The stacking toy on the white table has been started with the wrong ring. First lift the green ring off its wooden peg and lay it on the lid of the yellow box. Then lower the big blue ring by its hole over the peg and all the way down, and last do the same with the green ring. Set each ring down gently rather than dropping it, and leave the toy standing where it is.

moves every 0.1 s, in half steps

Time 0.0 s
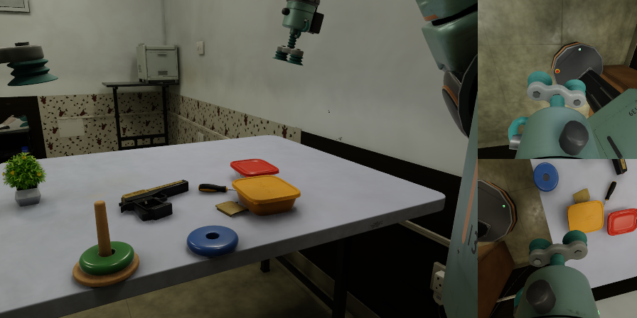C516 R523502424479598506455485588040e525431352 L456506314508599512598490520040e478435237

hold
Re516490496
Re541478490
Re557470488
Re564470490
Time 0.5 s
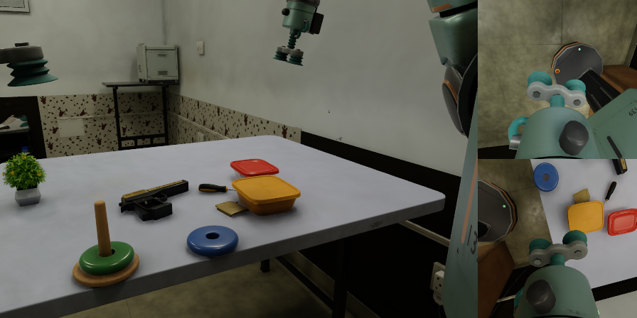C516 R523502424479598505455486588040e532427351 L456506314508599512598489520040e478435237

R500498500e564474492
R490508492502500501500e540484486
R474524480507502504500e502498473
R454540466512502507500
R441554453515502511500
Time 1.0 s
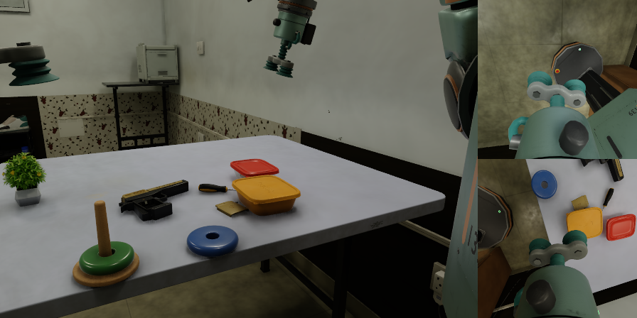C516 R516508419475596511456479587040e538424345 L456506314508599512598490520040e478435237

R433564447516502515500
R433566447515500517500
R431566447513500517500
R431568445511500518500
R428568444507498519500e466518488
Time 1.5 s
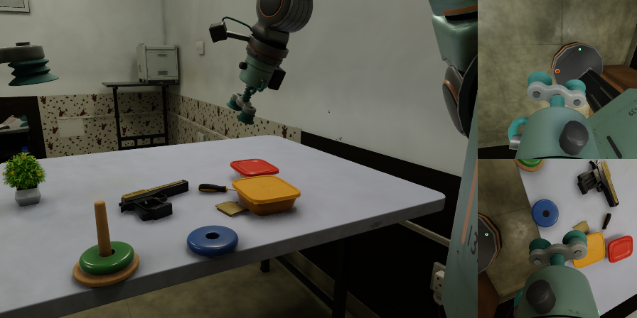C516 R498526405462590522461463584040e526430335 L456506314508599512598490519040e478435237

R428568444504498517500e479510505
R431566445499498513500e488506519
R431568445493496506500e487506532
R429566446489496499500e485510539
R428566444487496489500e472518536
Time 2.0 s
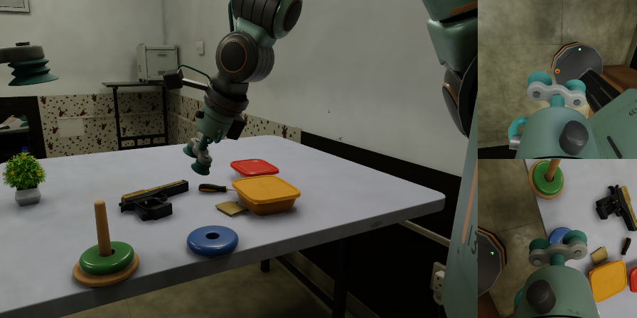C516 R481542392457588519462463585040e521433340 L456506314508599512598490520040e478435237

R428566444485496481500e463526532
R429566446484498477500e457534535
R430568449486498475500e448544531
R428570452487498472500e436558516
R428572458490498469500e431568513
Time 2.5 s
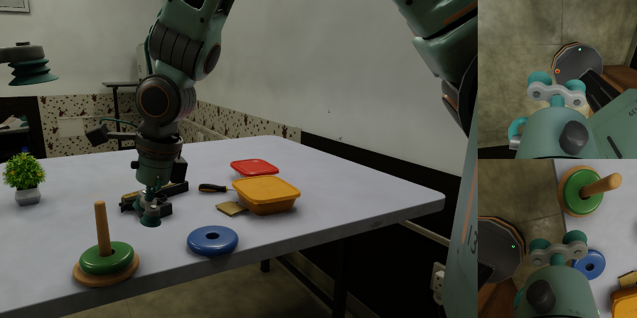C516 R463560379476597506454484587040e508444348 L456506314508599512598490520040e478435237

R427574464492498469500e435576528
R438568482493500473500
R453558503494500477500
R471538509497500486500
R487516505499500494500
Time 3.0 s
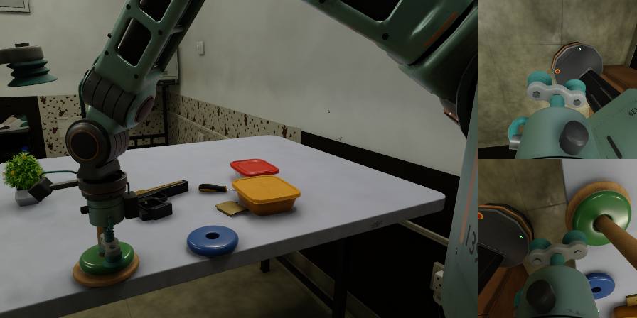C516 R448577376500600500451500587040e494462354 L455506314508599512598490520040e478435237

hold
R502498500
hold
R498508507
R494518516500500502460
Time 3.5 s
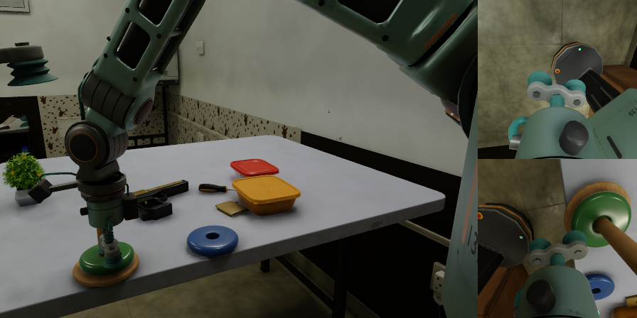C516 R447578376500600500451500587040e493463355 L456506314508599512598490520040e478435237

R493526520
R493530522
R496528516
R498522507
R498512500
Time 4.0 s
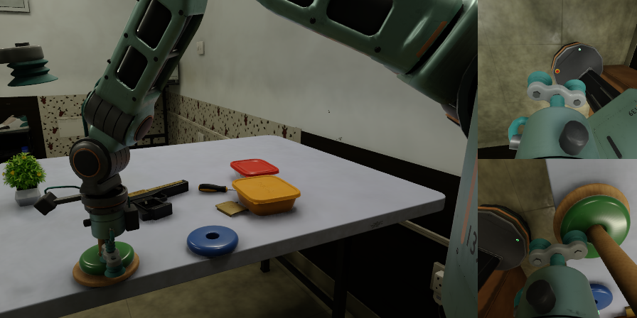C516 R446585380500600500451500587000e491469359 L456506314508599512598490520040e478435237

hold
hold
hold
hold
R502498500
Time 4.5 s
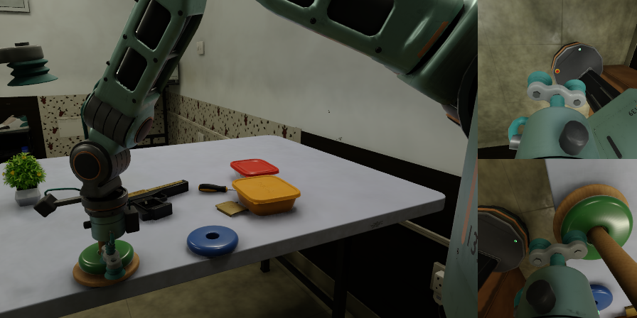C516 R446585380499600502451498587000e490469358 L456506314508599512598489520040e478435237

R500486498
R498470499
R500448498
R500430498495500495500
R502416500
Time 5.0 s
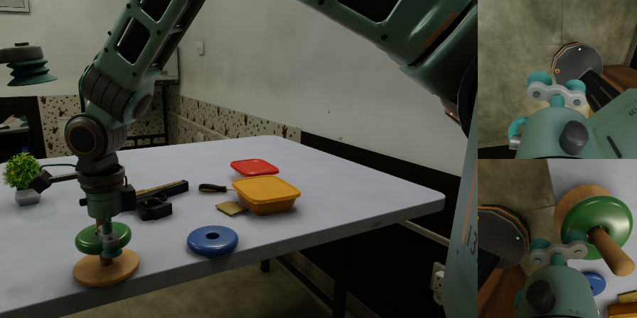C516 R446573380499600502451498587000e494462357 L456506314508599512598489520040e478435237

R500406500
R500402500e537446491
R505408505
R527430526
R554460551
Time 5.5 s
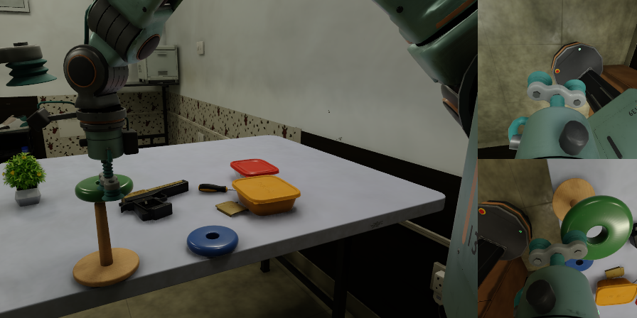C516 R449551383499600502451498587000e504448354 L456506313508599512598489520040e478435237

R574488572
R580504581
R582514581
R581516579
R581520579e515502544
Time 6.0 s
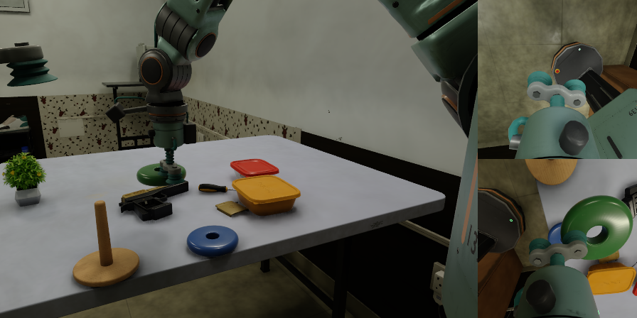C516 R471553404499600501451499587000e511444364 L456506313508599512598489520040e478435237

R581520579
R581522579
R581520579
R581520579
R584520580
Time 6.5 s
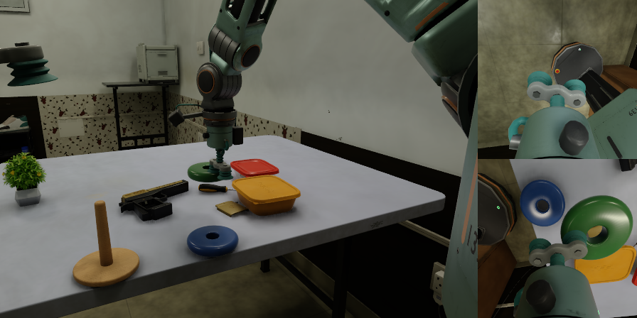C516 R492559425499600501451499587000e517445377 L456506314508599512598489520040e478435237

R582522581
R581522579
R581524579e523528558
R581526577
R578530575
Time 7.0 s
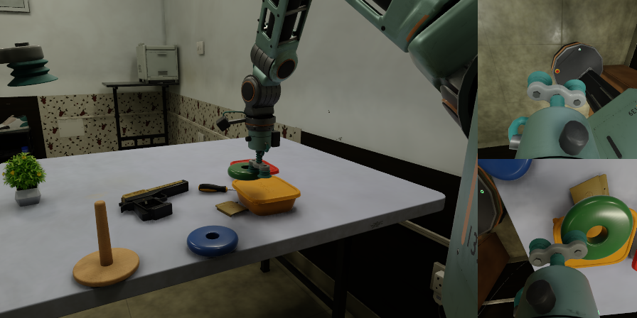C516 R514565445499600501451499587000e524451393 L456506314508599512598489520040e478436237

R571534569
R554538551
R535536533
R516522515
hold
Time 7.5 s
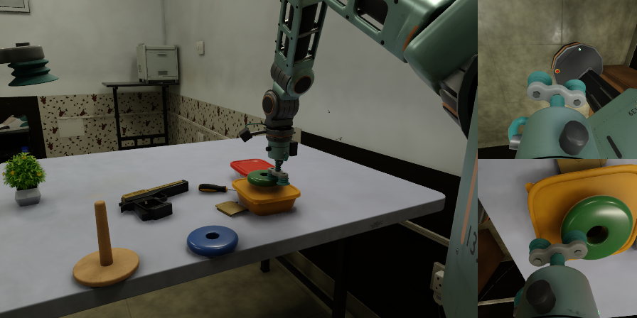C516 R524573455499600501451499587000e529460405 L456506314508599512598489520040e478436237

hold
hold
R500506500495500497500
R500514500
R500514500
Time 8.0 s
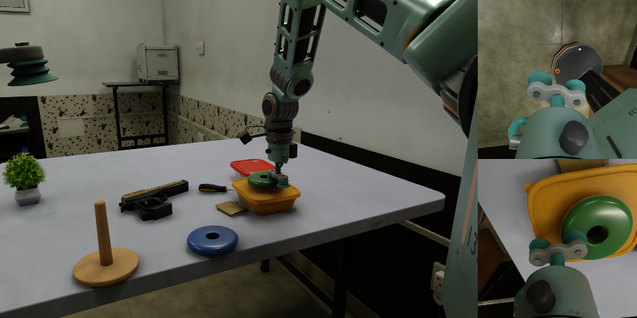C516 R524575455500600501451499587000e528461405 L456506314508599512598490520040e478435237

R500510500495500497500
R500504498
R500502498
hold
hold
R500502500500500500530
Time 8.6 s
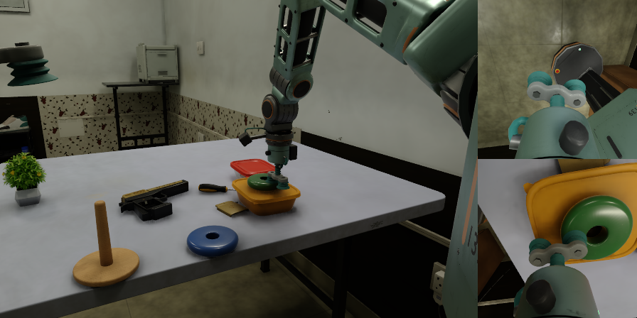C516 R524576455500600500451500587000e528462406 L456506313508599512598490520040e478435237

hold
hold
hold
hold
hold
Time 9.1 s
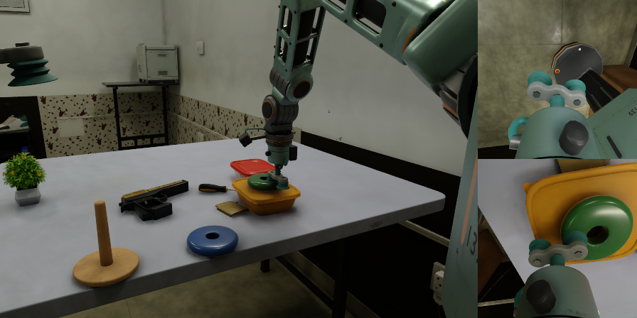C516 R524576455500600501451499587040e528462406 L456506314508599512598489520040e478436237

R496492493502500501500
R489478482512500505500
R479468464521500509500
R469472442528500514500e474452438
R461480425531500517500e469456433
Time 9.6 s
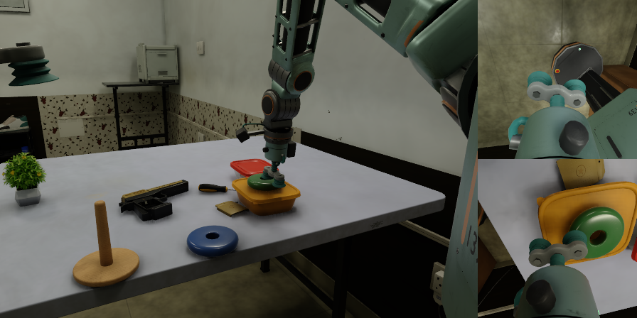C516 R520571448493599514452485586040e525454397 L456506314508599512598490520040e478435237

R457488418530498521500e470466437
R455494416524498521500
R455500416517498520500
R455502416505498513500
R452506415491498504500
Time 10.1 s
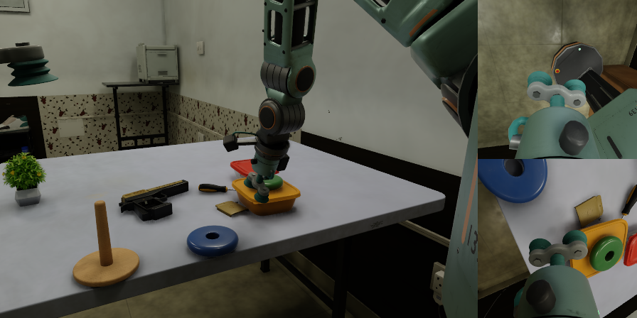C516 R508570426477592532456461581040e518448382 L456506314508599512598490519040e478435237

R453510417480500495500
R455516416474500486500
R456526420470500481500
R459538428469500477500
R469546442474500478500
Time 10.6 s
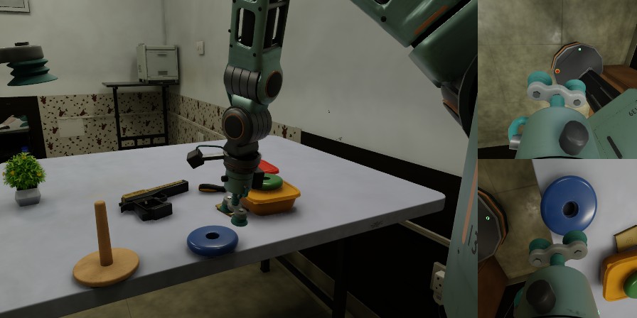C516 R496576405490599510452486587040e509450373 L456506313508599512598490520040e478435237

R481550466481500480500
R492540483486500485500
R497520495
hold
hold
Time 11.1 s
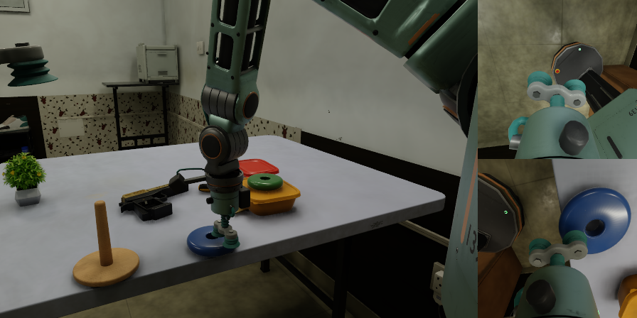C516 R493583400500600500452500588040e504457375 L456506314508599512598490520040e478435237

R502498500
R500504502e495504497
R500512502
R500518502500498500460
R502518500
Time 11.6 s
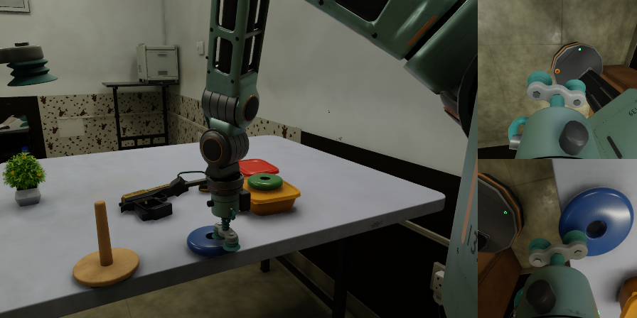C516 R493585401500600500451500587040e502459375 L456506314508599512598489520040e478435237

R502516500500500500500
R500512500
R500508500
hold
hold
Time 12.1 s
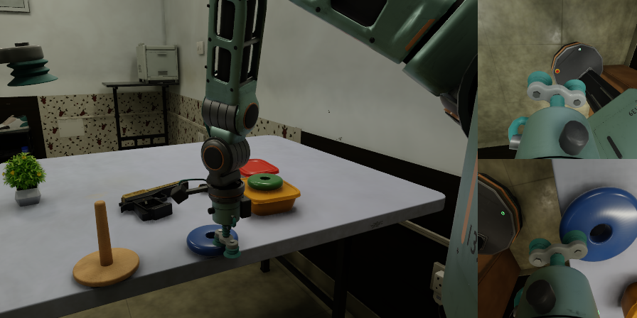C516 R494588401499600501451499587000e501461376 L456506314508599512598489520040e478435237

hold
hold
R498478499
R491456496
R479436489
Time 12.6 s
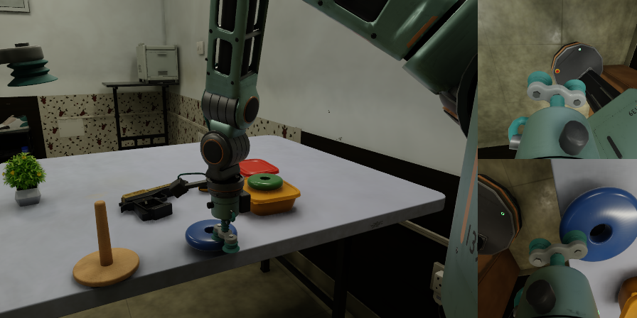C516 R493584400499600502451498587000e503458374 L456506314508599512598489520040e478435237

R465426482
R451422475
R439426472
R433432469e512470458
R430436468e509480463
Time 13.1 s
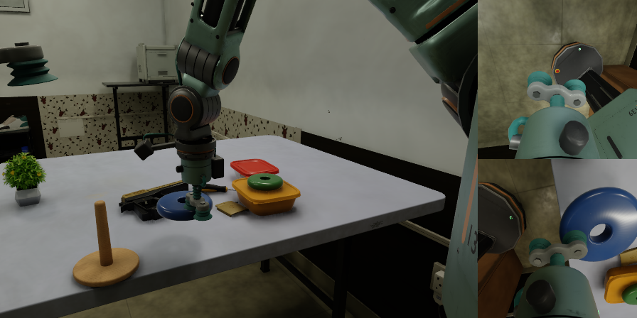C516 R479565394499600502451498587000e508446361 L456506314508599512598490520040e478435237

R427440464
R425442463
R422448462
R421454462
R419464462
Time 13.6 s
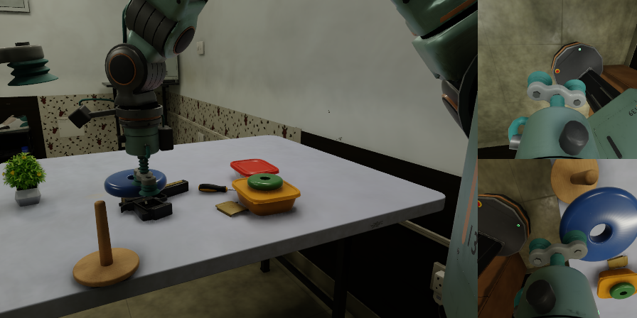C516 R459550385499600502451498587000e509443353 L456506314508599512598490520040e478435237

R423478463
R446504472
R469526483
R486524493
hold
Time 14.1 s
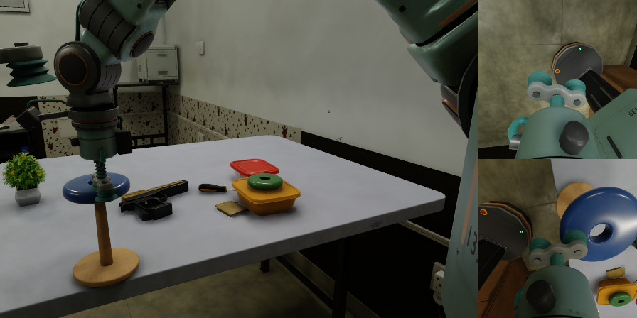C516 R446551379499600502451498587000e504448352 L456506314508599512598490520040e478435237

hold
R502498500493500498500
hold
R502500501493500496500
hold
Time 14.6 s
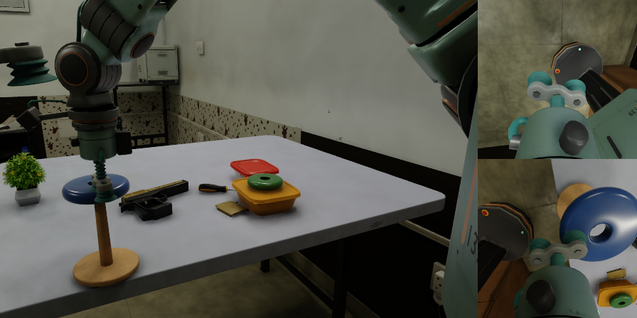C516 R446551379499600501451499587000e504448353 L456506314508599512598489520040e478435237

R500500500
hold
R502508500
R504518501
R502530501
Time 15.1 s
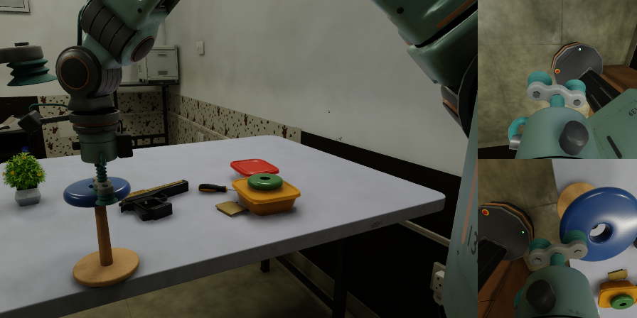C516 R447553379500600500451500587000e503449354 L456506314508599512598490520040e478435237

R500538502
R500552500e475530500
R502564500e469538501
R501572498e472542511
R500574500e474546519
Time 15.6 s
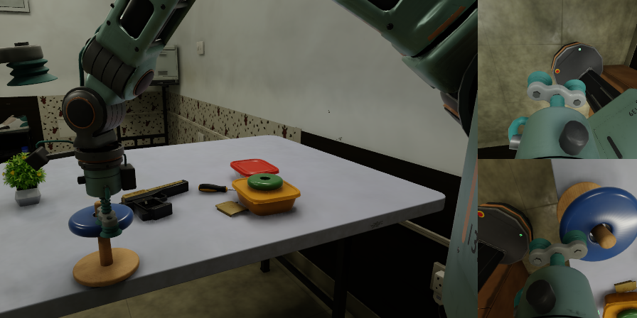C516 R447568379500600500451500587000e496458354 L456506313508599512598490520040e478435237

R500572500e475546516
R502568500e477544516
R502556500e481540515
R500542500e487532514
R500524500e495518512
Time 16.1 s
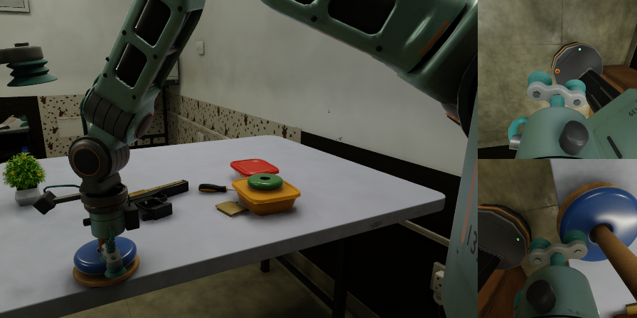C516 R447584379500600500451500587000e490469356 L456506314508599512598489520040e478435237

R500512500e499508511
Re500504508
hold
hold
R502504500498500499530
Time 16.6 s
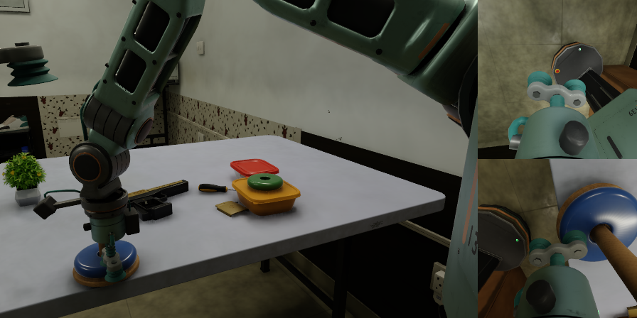C516 R447585379500600501451499587000e490470356 L456506313508599512598490520040e478435237

hold
hold
hold
hold
hold
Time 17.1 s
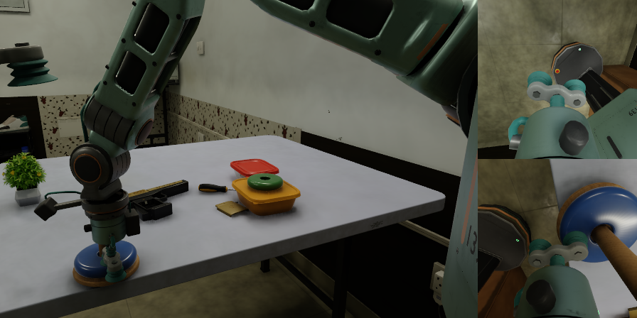C516 R447586379500600500451500587040e490470357 L456506314508599512598489520040e478435237

R503490497501500504500
R511474493503500514500
R524460496508500523500
R538450505512500532500
R550450520513500536500
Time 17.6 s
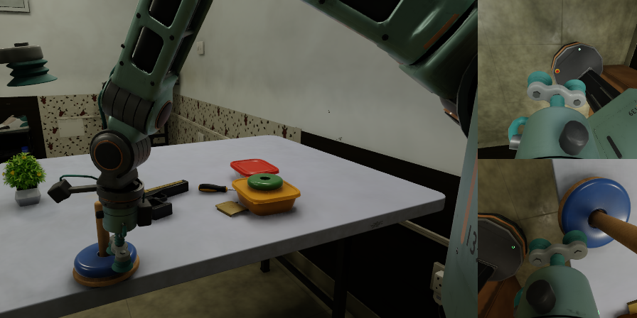C516 R451578379484599505452488587040e495460353 L456506314508599512598489520040e478435237

R559458539515500535500
R560470551518500533500
R562478559522500532500
R561484561524502529500
R559486564525504527500
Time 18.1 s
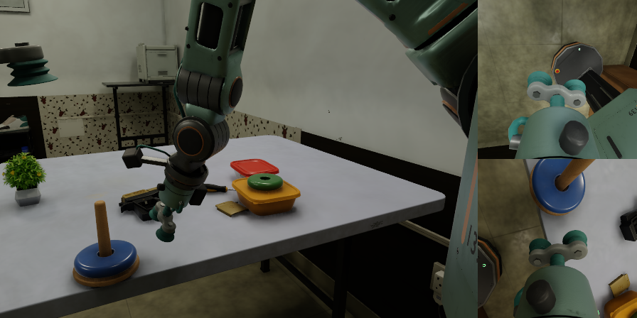C516 R467570392456587522461459582040e503450357 L456506314508599512598489520040e478435237

R560490566527504524500
R560494566528504522500
R558494568529506516500
R558494568525506508500
R558494566518506498500
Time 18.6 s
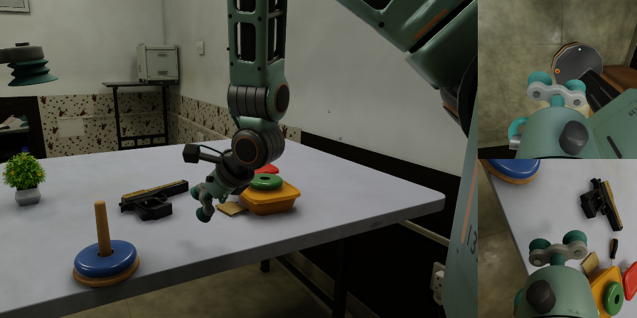C516 R483568409445571543472436571040e505453371 L456506314508599512598489520040e478435237

R558494566511506487500
R558492566503506479500
R558492566493506473500
R558492568488506470500e534478520
R558492566484506467500
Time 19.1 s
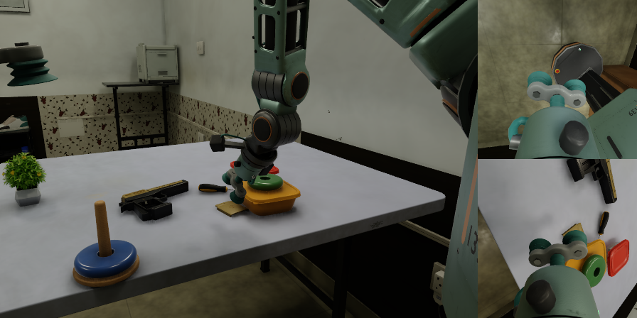C516 R497567425459579546465440572040e514449380 L456506314508599512598489520040e478435237

R558492566480504468500
R558494566476504471500
R558496566472502472500
R558498566470502472500
R557502564469502475500
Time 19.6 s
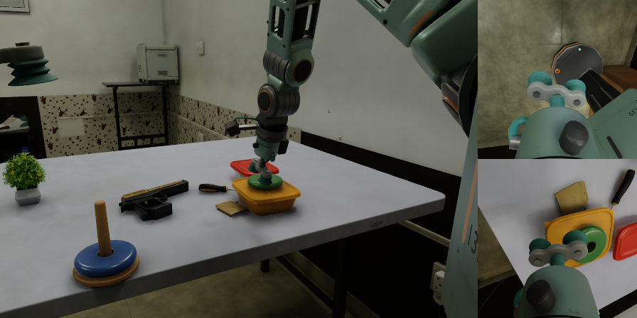C516 R513565444486596525453471583040e523448390 L456506314508599512598490520040e478435237

R554506561468500479500
R547514550469500483500
R536522536474500486500
R522522523481500490500
hold
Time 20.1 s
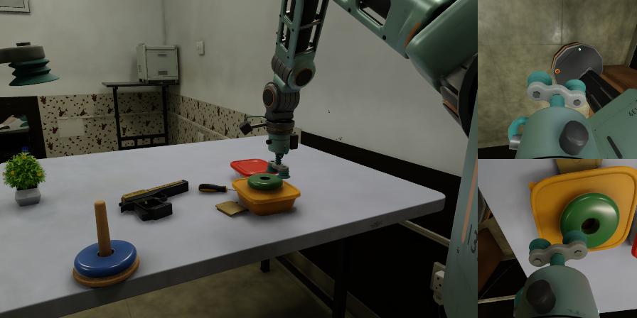C516 R524569456500600501451499587040e529457403 L456506314508599512598490520040e478435237

hold
hold
hold
hold
R500512500
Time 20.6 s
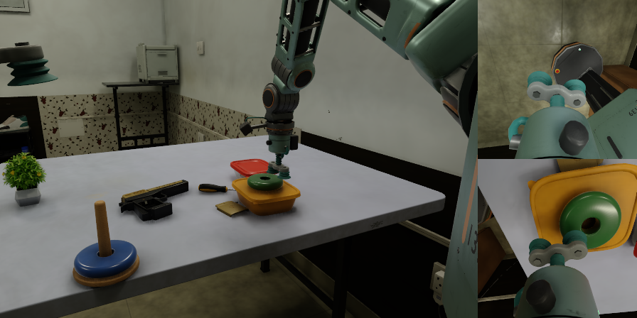C516 R524570456500600500451500587040e529458404 L456506314508599512598490520040e478435237

R500522498500500500460
R500524498
R500522498
R500518500
R500512500
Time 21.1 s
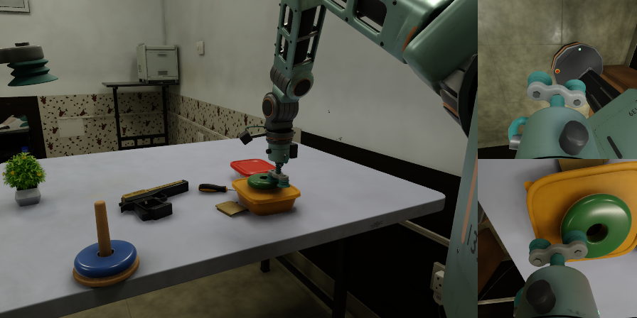C516 R524575456500600500451500587000e529461406 L456506314508599512598490520040e478435237

R500506498
hold
hold
hold
R489482490
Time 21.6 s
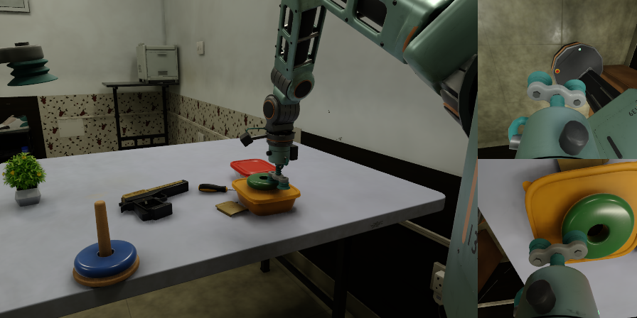C516 R524576455499600502451498587000e528461406 L456506313508599512598490520040e478435237

R478464479
R459456459e479466458
R442456440e471466448
R429462431e469468442
R426470428e471472443
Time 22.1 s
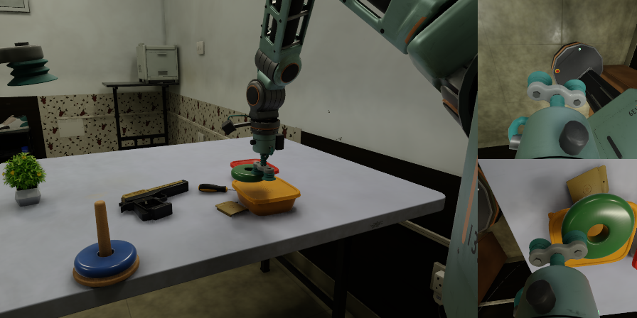C516 R512566444499600502451498587000e523452394 L456506313508599512598489520040e478435237

R424474426
R424476424
R424478424
R424478424
R425478424
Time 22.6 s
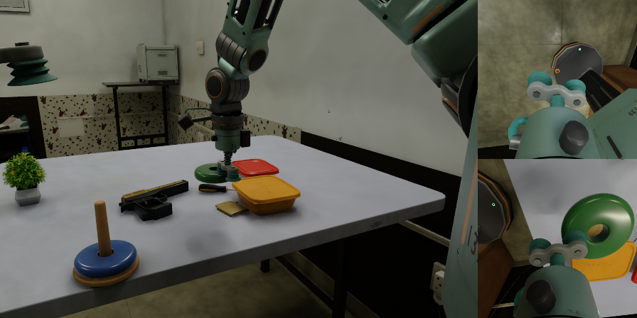C516 R492560424499600502451498587000e516446378 L456506314508599512598490520040e478435237

R423478422
R424478424e478494452
R424478424
R424480424
R424480424
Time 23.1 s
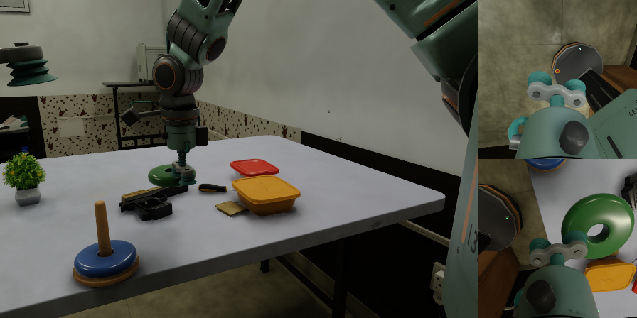C516 R471554404500600502451498587000e511444364 L456506313508599512598490520040e478435237

R424480424
R424482424
R426488426
R429492429
R443504444e477522483
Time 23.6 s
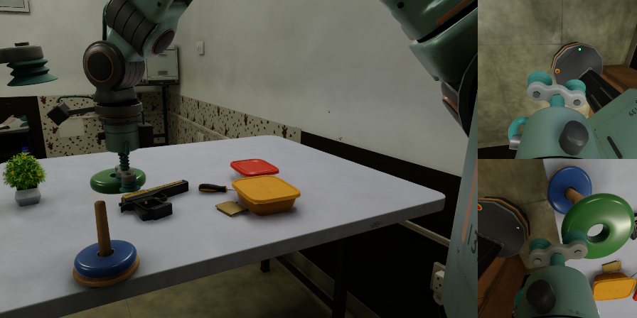C516 R453550387500600502451498587000e506446355 L456506313508599512598490520040e478435237

R461514460
R481512480
R494504493
hold
hold
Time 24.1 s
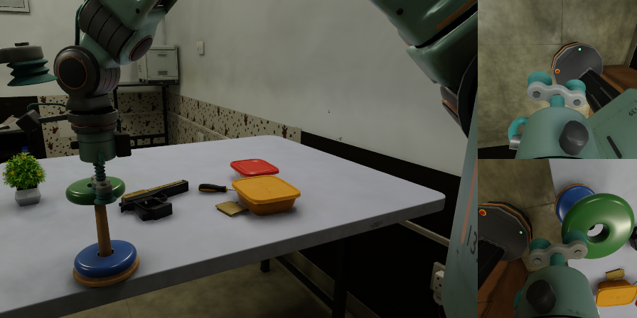C516 R446552379499600502451498587000e503449353 L456506314508599512598490520040e478435237

R502504501493502498500
R505514503
R505524503
R502530501495500497500
R500542500
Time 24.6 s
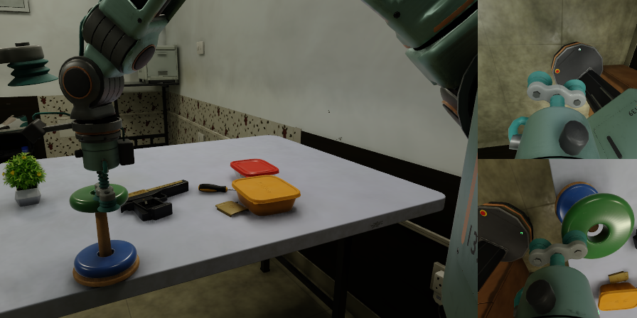C516 R446557380500600500451499587000e501451354 L456506314508599512598490520040e478435237

R500554498
R502560500
R500562500
R500560500
R502556500
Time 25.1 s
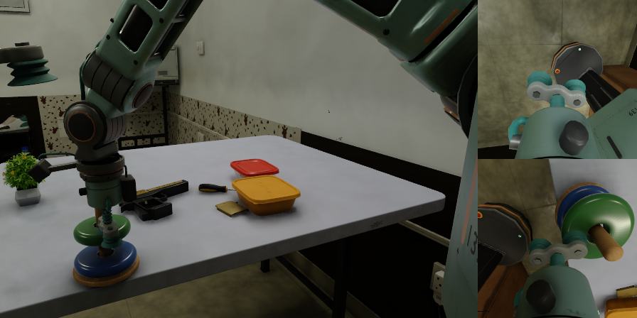C516 R446572380500600500451500587000e495461357 L456506314508599512598490520040e478435237

R502544500e482532500
R500534500e485524499
R500520498e493514506
R502510500e498506509
Re502502508
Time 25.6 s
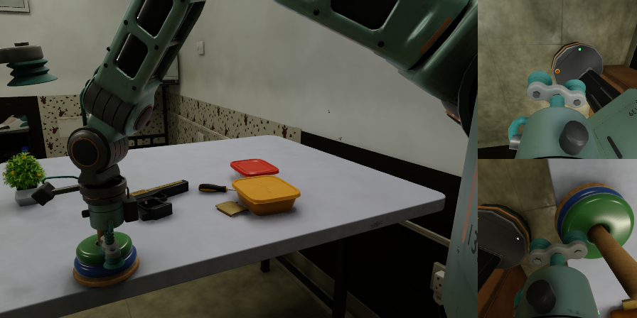C516 R446580380499600501451499587000e492466356 L456506313508599512598490520040e478435237

hold
R500504500
hold
R500504500498500499530
hold
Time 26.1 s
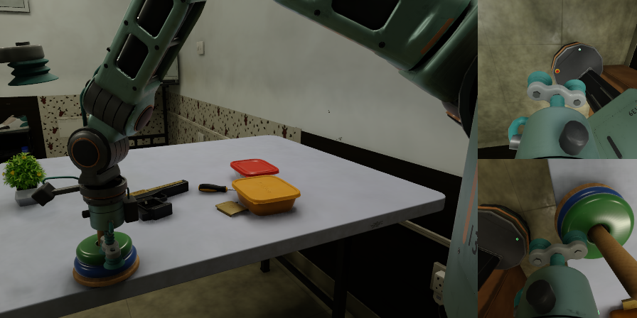C516 R446580380499600502451498587000e492466356 L456506313508599512598490520040e478435237

R500504500498500499500
hold
hold
hold
R502498500
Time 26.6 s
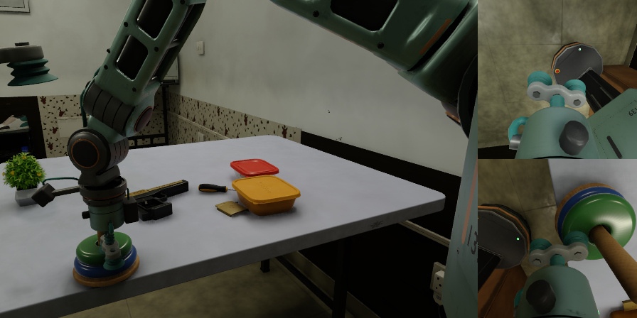C516 R446581380500600500451500587040e491467357 L456506314508599512598490520040e478435237

R507486494502500510500
R514470488505500519500
R523450484509500529500
R531438484511500534500
R535432485512500538500
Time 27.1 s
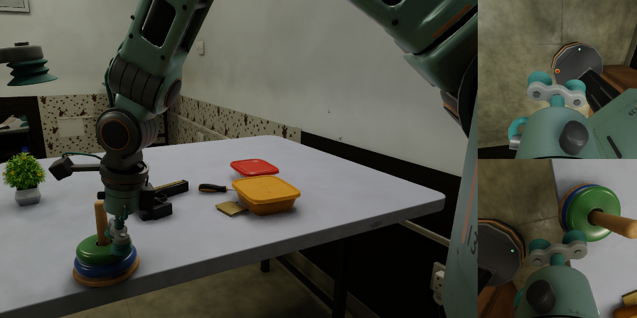C516 R452570376477597507453483587040e498454351 L456506313508599512598489520040e478435237

R538430488512500538500
R541428492511500536500
R542430494511500536500
R540434494511500536500
R534442496511500536500
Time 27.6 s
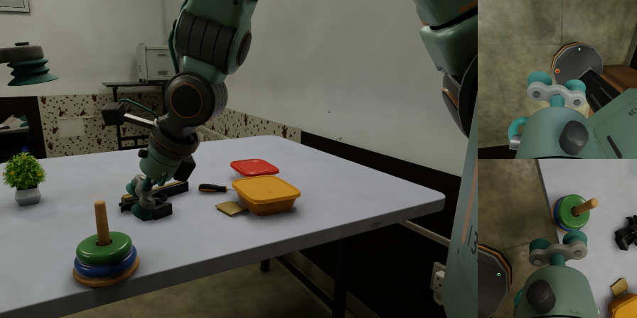C516 R462551374446582517464459584040e514438344 L456506314508599512598489519040e478435237

R526454498510500531500
R518468498508500523500
R510484500505500513500
hold
R500500500
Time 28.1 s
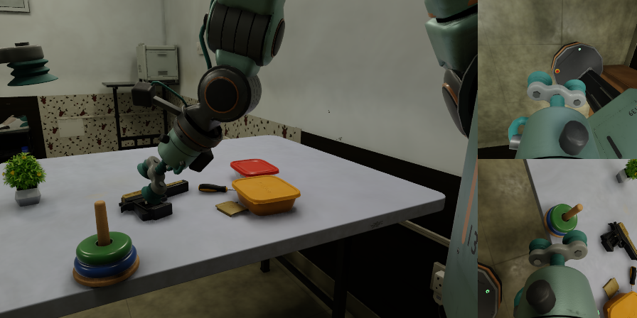C516 R466546374435573521470450581040e520434342 L456506314508599512598489520040e478435237

hold
hold
hold
hold
hold
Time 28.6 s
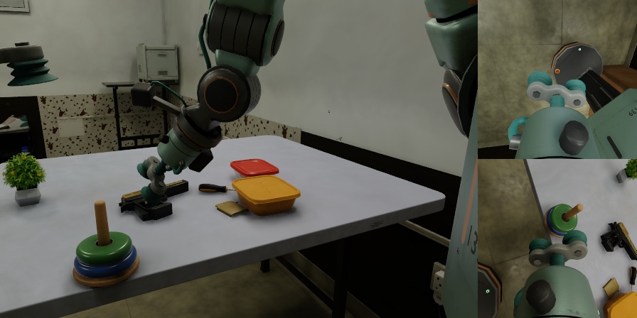C516 R466546374435573521470450581040e520434342 L456506314508599512598490520040e478435237

hold
hold
hold
hold
hold
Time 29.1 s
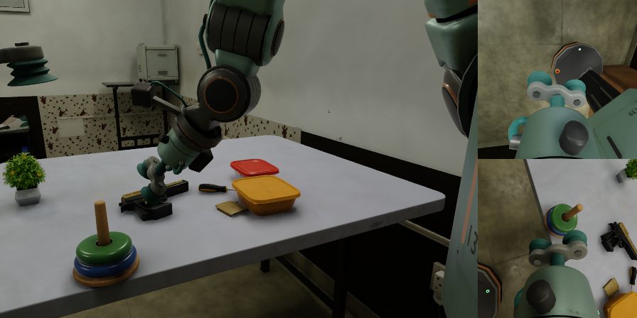C516 R466546374435573521470450581040e520434342 L456506314508599512598490520040e478435237

done
